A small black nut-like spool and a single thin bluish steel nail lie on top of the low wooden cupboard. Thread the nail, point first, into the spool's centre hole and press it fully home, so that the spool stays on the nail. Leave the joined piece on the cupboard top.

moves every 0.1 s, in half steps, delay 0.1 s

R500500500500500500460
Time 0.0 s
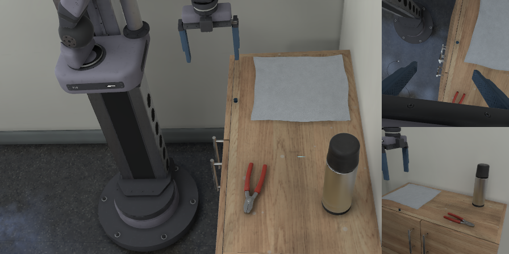C548 R480744530500600501600500493128e408661551

R507506492501506496460
R519516477502516490460
R534528459504528484460
R548540445506540477460
R558548436510548472460
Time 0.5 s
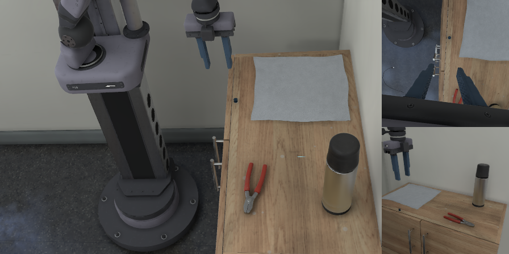C548 R486749524509600502597491477043e409662549

R562552429515552471469
R566556426517554470500
R568560427520552469500
R565560428523550468500
R563560427526548469500
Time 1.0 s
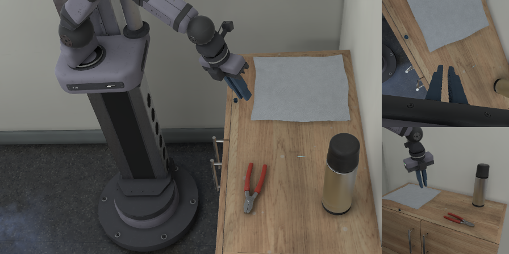C548 R503764505537593507569477432012e415668538

R563562427527546472500
R562564431529544472500
R560568435531540473500
R557572438531538475500
R547570447527530480500
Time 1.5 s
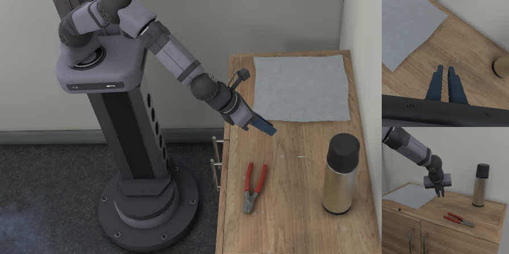C548 R519782486561578510530488405012e424685522

R536562460521522484500
R524550475513514488500
R512538490505506491500
R506522496501502496500
hold
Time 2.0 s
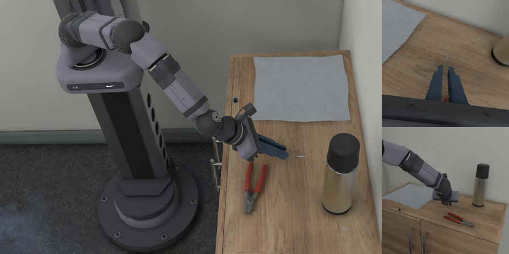C548 R526796478571570511515500401012e429703513

hold
R501500503498500499500
R503500503490490498500
R506500502477480498500
R508500501462468499500
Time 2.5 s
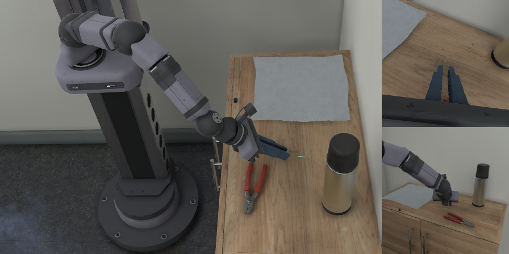C548 R526797478571570510520494402012e429704512

R510500502452456497500
R512502502444448496500
R513504500439444497500
R513500500439442499500
R512500502439442499500
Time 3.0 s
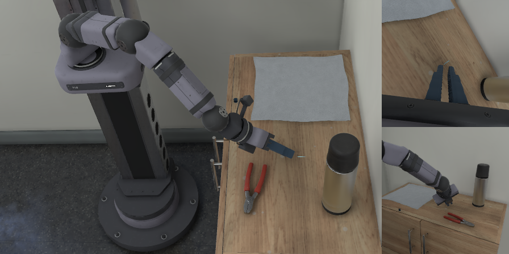C548 R529797478569572506558451435012e431704514

R512502502439442499500
R513502500438442501500
R513502500440440501500
R514502503440440501500
R512504502439440503500
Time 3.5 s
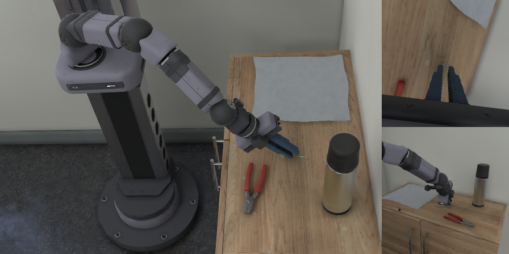C548 R533797479566575502574434509012e433705516

R512504502441438504500
R513504500443438505500
R513504500443440505500
R513504500443438505500
R512506502444440507500
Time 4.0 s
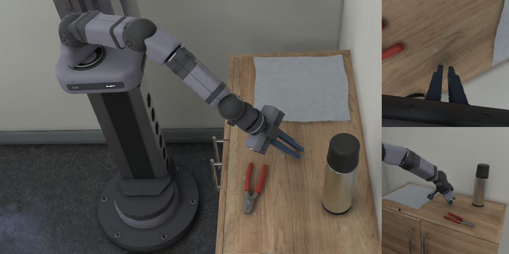C548 R536798479564577498549462578012e436707519

R510506502451448505500
R508506501462458505500
R506508500473468505500
R504508500482480502500
R502506501491490501500
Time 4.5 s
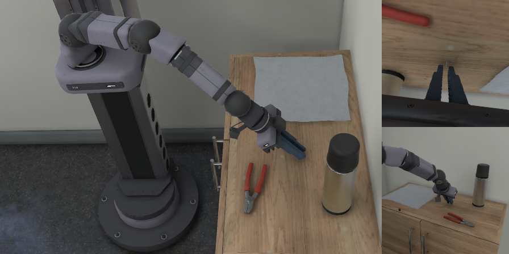C548 R539800479561579495512498599012e438710520

hold
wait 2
R502500501
R504500500
R506502500
R506502500
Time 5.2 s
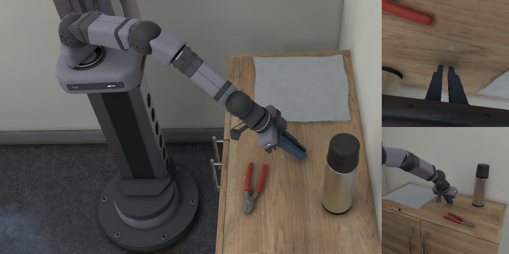C548 R539801479561579494509500600012e438711520

R508500501
R508502501
R508502501
R506504500
R509504499
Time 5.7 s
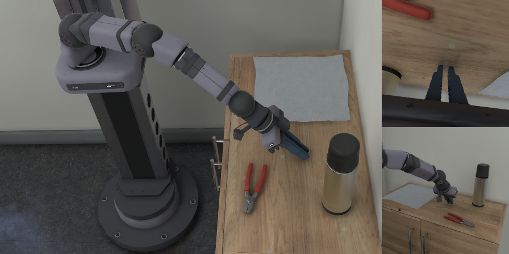C548 R541801480561579494509500600012e439714521

R509506499
R509508499
R509508499
R500500500
R497502501
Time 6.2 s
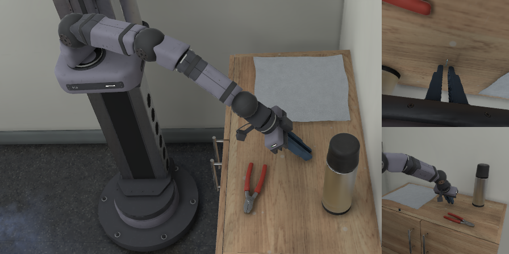C548 R543802479561579494509500600012e440718521

hold
hold
hold
hold
R498504499500500500497
hold
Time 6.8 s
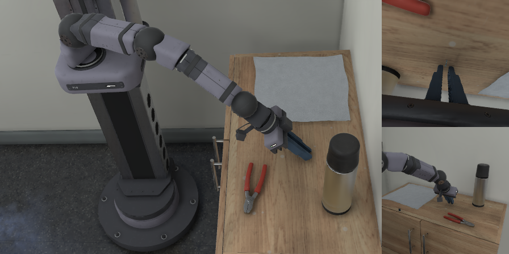C548 R543802480561579494509500600012e440717521

R497504497500500500497
hold
hold
R500504500499500502500
hold
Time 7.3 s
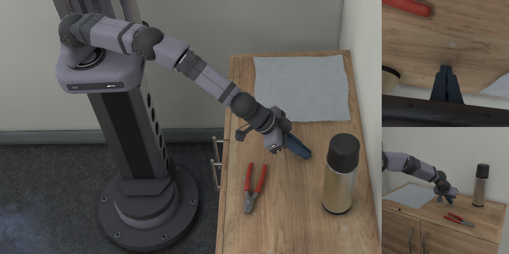C548 R543802479562578495509500600002e439717520

hold
hold
R486494510499490504500
R468484518500476506500
R447478529499458508500
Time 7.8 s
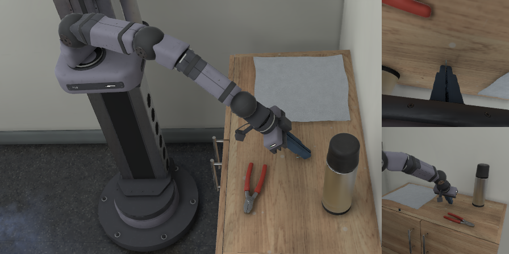C548 R542802480561580496506500600002e439715520

R425482543498440512500
R409488552498428510500
R398494556502422507500
R394498557504422501500
R397504554507422498500
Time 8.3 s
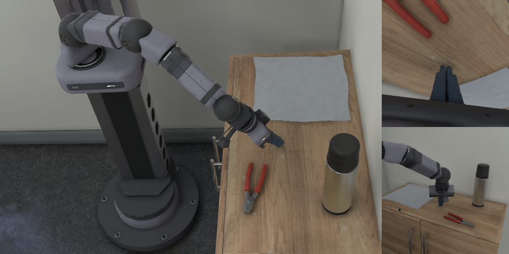C548 R521798492548584526452501588002e433705516

R410506548508432495500
R426512539508446495500
R448512526508462496500
R468514516505476498500
R485510507503488499500
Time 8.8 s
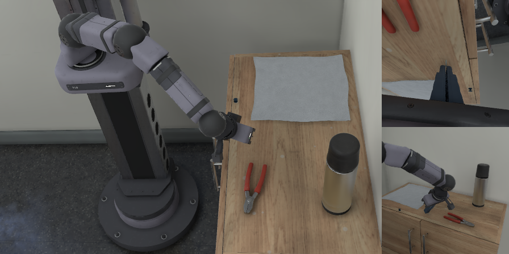C548 R499800503530580553413500549002e429707511

R495504502
hold
hold
R502502501
R500504500
R500506500
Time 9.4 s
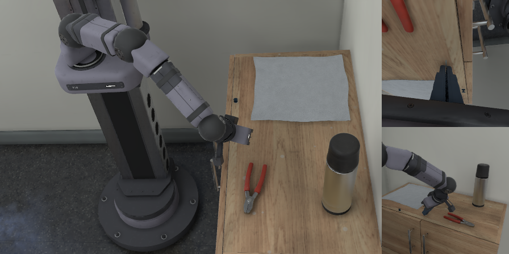C548 R497801504527579555410500544002e429708510

R500506500
R500506500
R500500500
hold
hold
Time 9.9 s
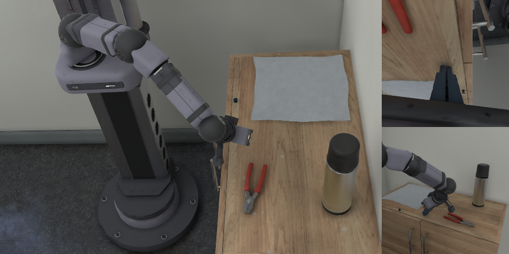C548 R497802504527579555410500544002e429709510

hold
hold
hold
R500500500500500500510
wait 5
R501492498490500503500
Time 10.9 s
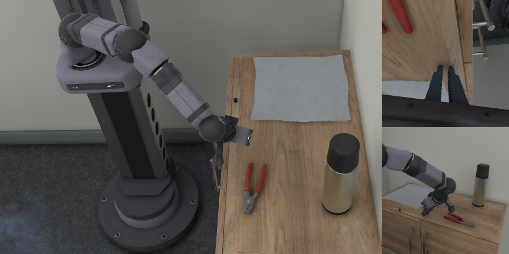C548 R497802504527579555410500544012e429709510

R500486496477498504500
R500486496462496510500
R498490495452496514500
R498492493444496518500
R497494490440496518500
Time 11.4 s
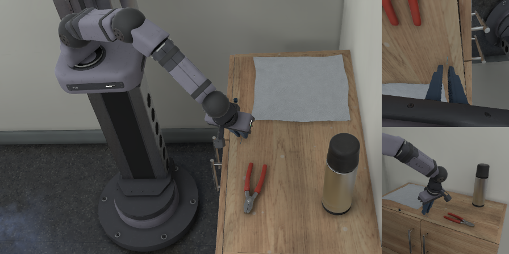C548 R497799503520592533409505542012e430695519

R498494493442494519500
R498494493444494520500
R498496493443494522500
R498498493444496524500
R500500494442496525500
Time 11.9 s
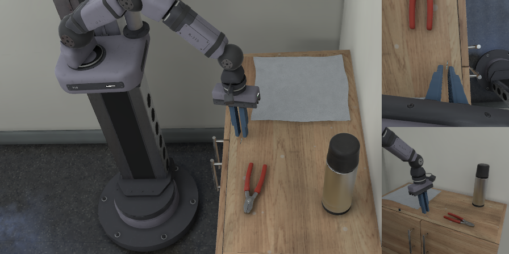C548 R496798502503598481406509532012e435686538

R500502494442496525500
R501502496449496522500
R500504496459498519500
R499508497470498512500
R498510499480498508500
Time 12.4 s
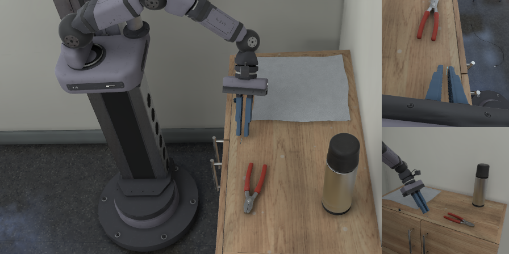C548 R496799501485577438403502526012e446699552

R498504499490500505500
hold
hold
R500502500
hold
R498502499
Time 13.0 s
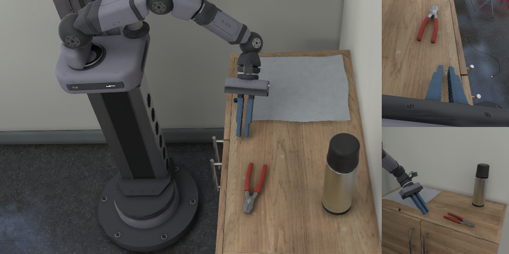C548 R496800501482570431403500525012e448704554

R496504500500498500500
R496506500
R498506499
R499506497
R499506497
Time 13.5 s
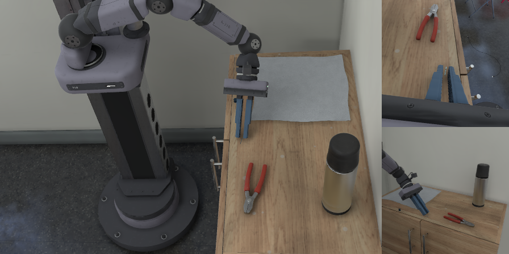C548 R495801501483570431403500524012e448704554

R499506497
R499506497
R501506498
R500500500
hold
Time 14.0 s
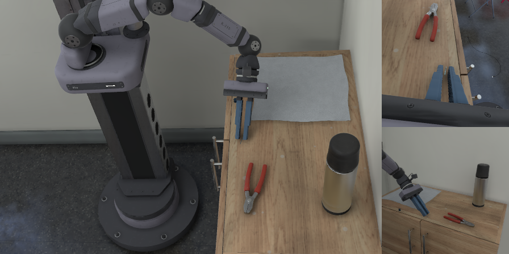C548 R495802500483570431403500525013e448705554

hold
hold
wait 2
R501502498500500500497
hold
hold
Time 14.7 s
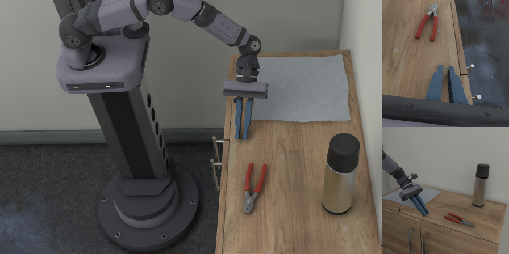C548 R495802500482570431403500525009e448705554

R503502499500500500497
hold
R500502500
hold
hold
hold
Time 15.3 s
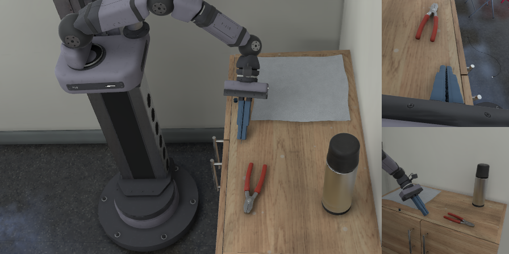C548 R495802500483570431403500525002e448705554

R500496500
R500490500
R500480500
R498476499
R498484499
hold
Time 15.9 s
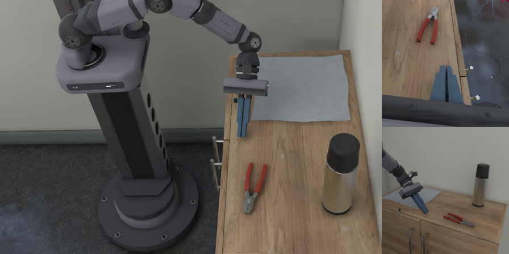C548 R495799500483570431403500524003e447702554

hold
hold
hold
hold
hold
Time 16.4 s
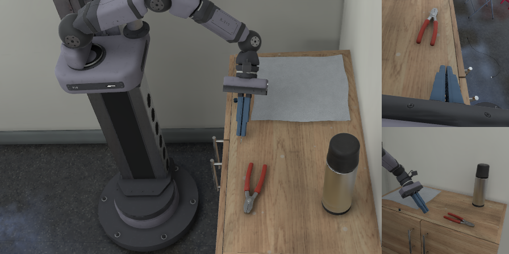C548 R495798500483570431403500525003e447702554

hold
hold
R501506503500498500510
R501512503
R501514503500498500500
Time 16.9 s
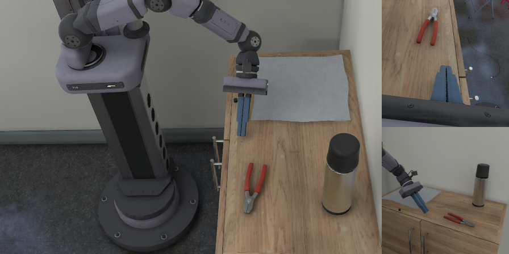C548 R495798500483570431403500524012e447702554

R501510503
R501506503
hold
R500500500
hold
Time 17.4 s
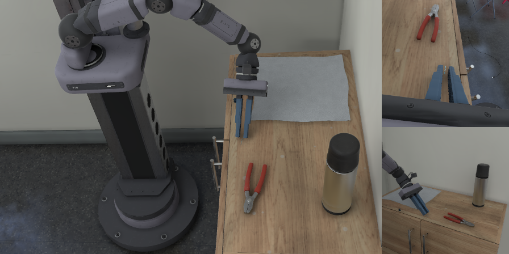C548 R495801501483570431403500523013e447703554

hold
R501502496500496500500
R501504492500494500500
R500504494
R500506496
R499506497
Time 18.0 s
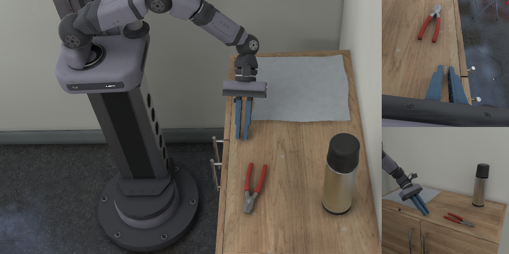C548 R495801500485570431402500521013e447703554

R499506497
R499506497
R500500500
hold
hold
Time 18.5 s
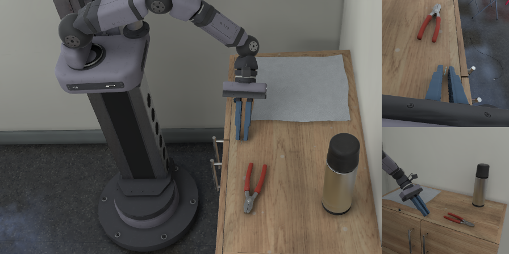C548 R495802499485570431402500521013e447703554

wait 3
R500502500500500500497
hold
R502502501500500500497
hold
R500502500500500500497
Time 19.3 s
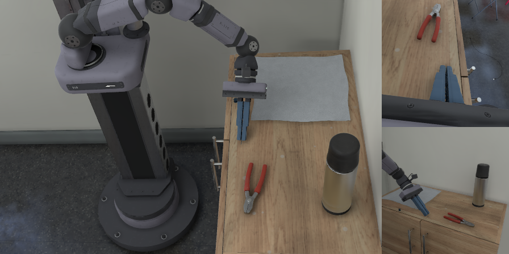C548 R495802499485570431402500521003e447703554

hold
hold
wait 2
R500496500502500501509
R500490500
R498480499
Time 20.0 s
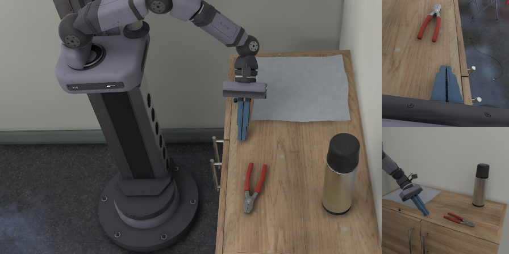C548 R495802499485571431402500521002e447703554

R498476499
R500484500
hold
hold
R499484508505500493500
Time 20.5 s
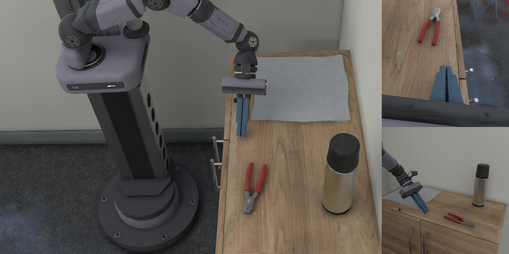C548 R495798499485571431402500521002e446700554

R499466519511502483500
R498460533524506470500
R495466547536510460500
R496472558544512455500
R494478562549514454500
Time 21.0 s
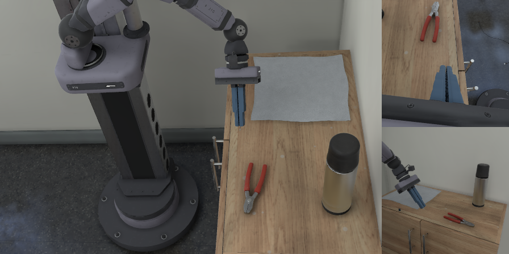C548 R495791506499583444405517526002e437684553

R494484562552516457500
R496490558552516462500
R497494548545514470500
R499496538536510477500
R501500532530508483500
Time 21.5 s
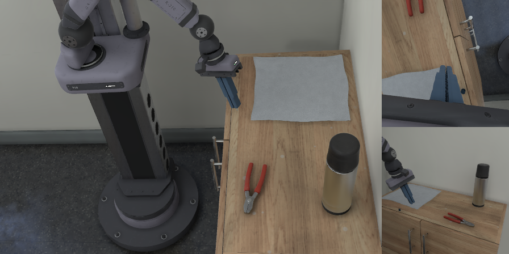C548 R493786522528594483421533551002e419667549

R499502527526506486500
R499500525526506488500
R499500525526506488500
R500502528526506488500
R500504530528506487500
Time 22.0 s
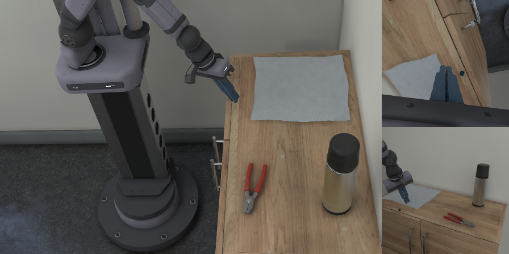C548 R492786529540592503429529565002e415666545

R498508535536506488500
R501510539543508486500
R501518539544508484500
R499526536542508486500
R502528524529506490500
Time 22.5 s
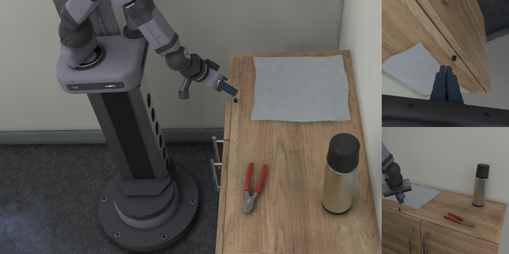C548 R492789538551581530437512577002e417669538

R502526511515502495500
R500516506
R499506502502500501500
hold
hold
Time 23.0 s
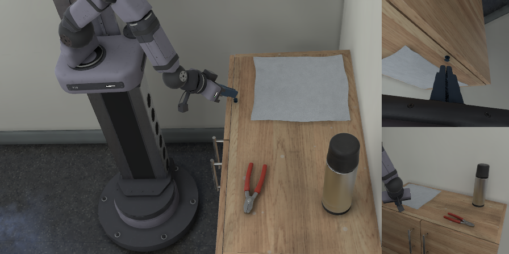C548 R492794542556573540440503580002e422675532

R499504497
R497506497
R495510496
R494512498
R494510498
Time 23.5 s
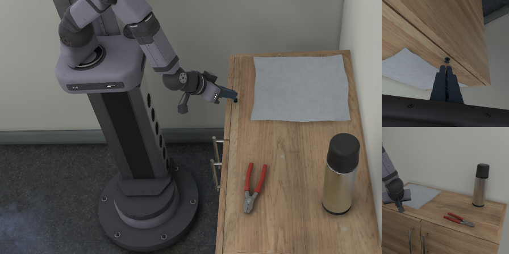C548 R491796541556573540439503580002e422676531

R496508499
hold
hold
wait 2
R502502501
hold
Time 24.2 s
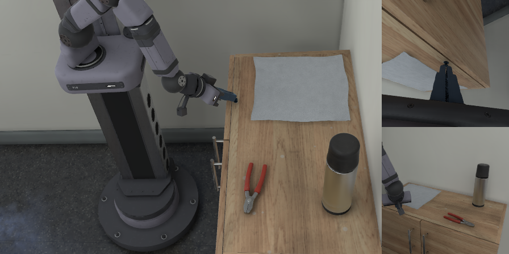C548 R490797541556573540440503580002e423677531

R500502500
R500502500
R500504500
R500504500
R500504500
R500506500
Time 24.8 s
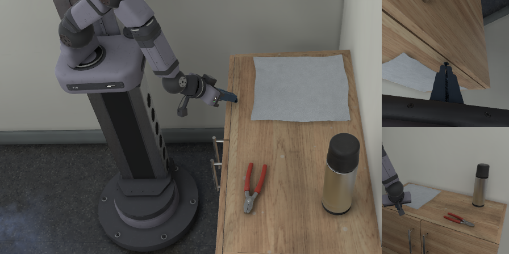C548 R490798541556573540439503580002e423678530

R501506498
R501504498
R500504500
R500506500
R500500500
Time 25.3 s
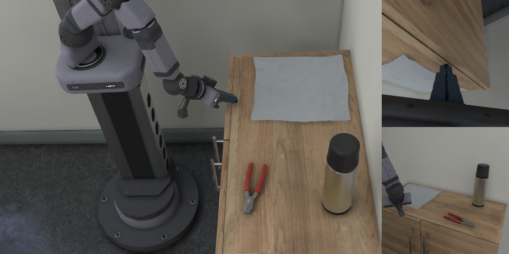C548 R491800541556573540440503580002e424679530

hold
hold
hold
hold
hold
R500500500500500500510
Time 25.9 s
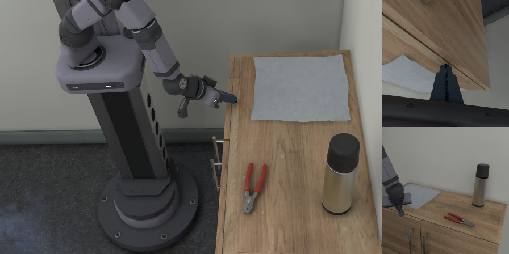C548 R491800541556573540439503580002e424679530

hold
hold
hold
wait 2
R503498503497500508500
R504496506493500514500
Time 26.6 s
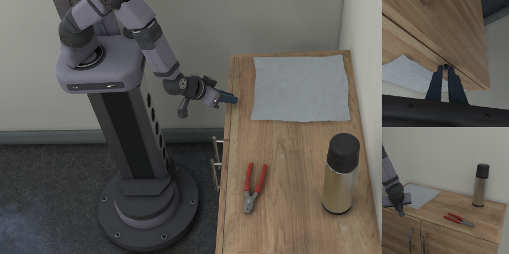C548 R490800541555574540440502580012e424679530

R508494507489500517500
R508494507489500519500
R508496507489500519500
R507498505489500517500
R506498502
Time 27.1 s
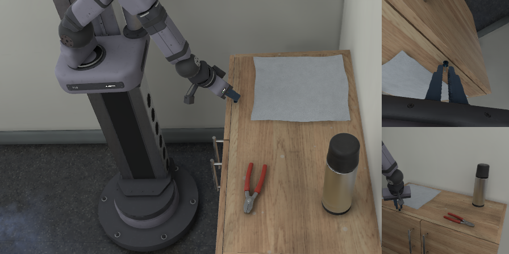C548 R493798543542585532439500579012e424675537

hold
hold
R498500499500502500488
hold
R500500500500500500500
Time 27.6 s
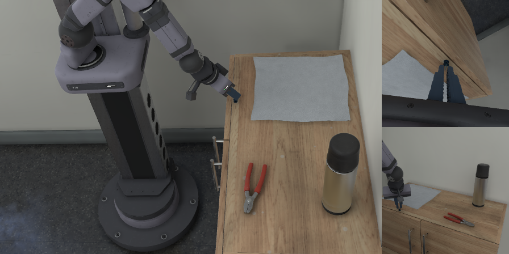C548 R493798543540587530440500580002e424674539

hold
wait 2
R500502500
R498506499
R497508501
R497510501
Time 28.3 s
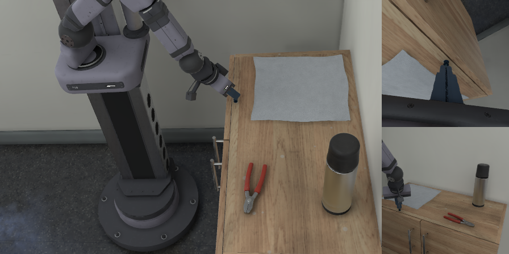C548 R493798543540586530440500580002e424675539

hold
hold
R499506502
R500500500
R500494500
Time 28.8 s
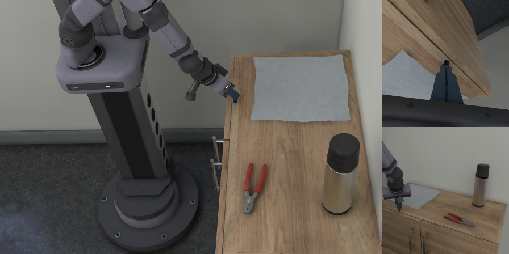C548 R493798543540586530440500580002e425675539

R500486500
hold
R499496502
hold
hold
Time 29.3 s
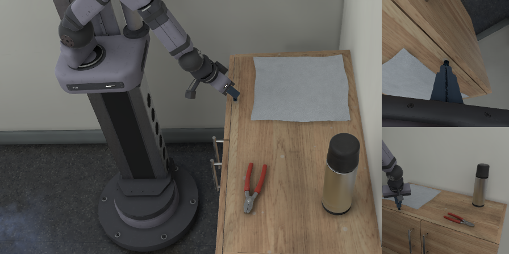C548 R493796543540587530440500580002e423674540

R500504500
R501510498
R503512499
R500508500
hold
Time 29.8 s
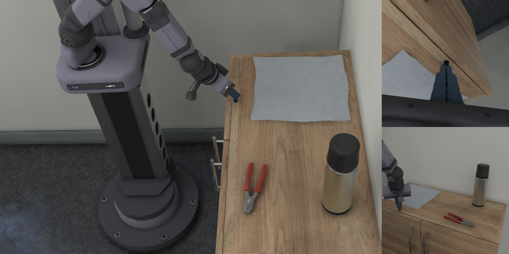C548 R493798543540587530440500580002e424674539

hold
R500502500
hold
R500502500500500500519
hold
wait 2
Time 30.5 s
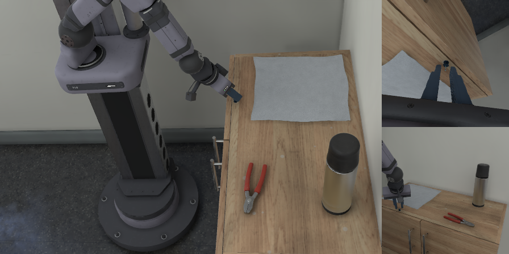C548 R493799543540587530440500580021e425675539

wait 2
R500476500
R500448500
R498428499499500502500
R498422499
R500436500
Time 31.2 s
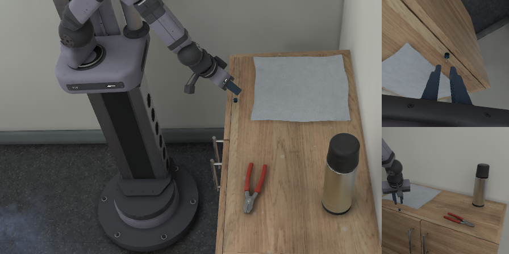C548 R493789543540587530440500580021e419670541

R500456500
R500478500
hold
hold
hold
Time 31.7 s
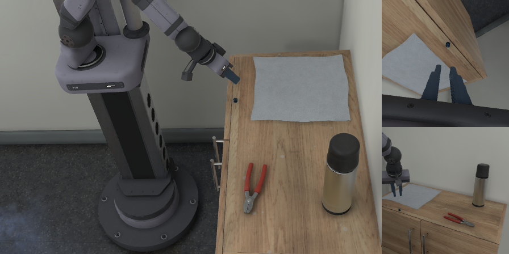C548 R493778543540587530440500580021e414665544

hold
hold
hold
hold
hold
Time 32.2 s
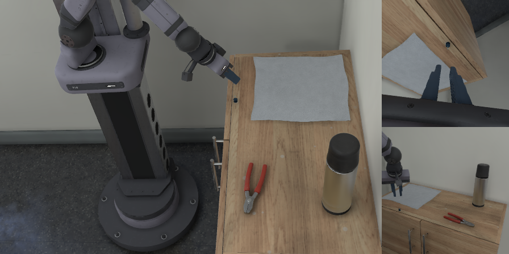C548 R493779543540587530440500580021e414665544

hold
hold
hold
hold
hold
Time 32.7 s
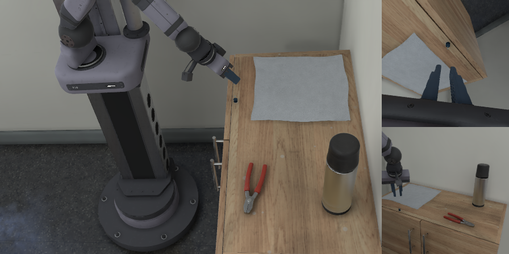C548 R493779543540587530440500580021e414665544

done
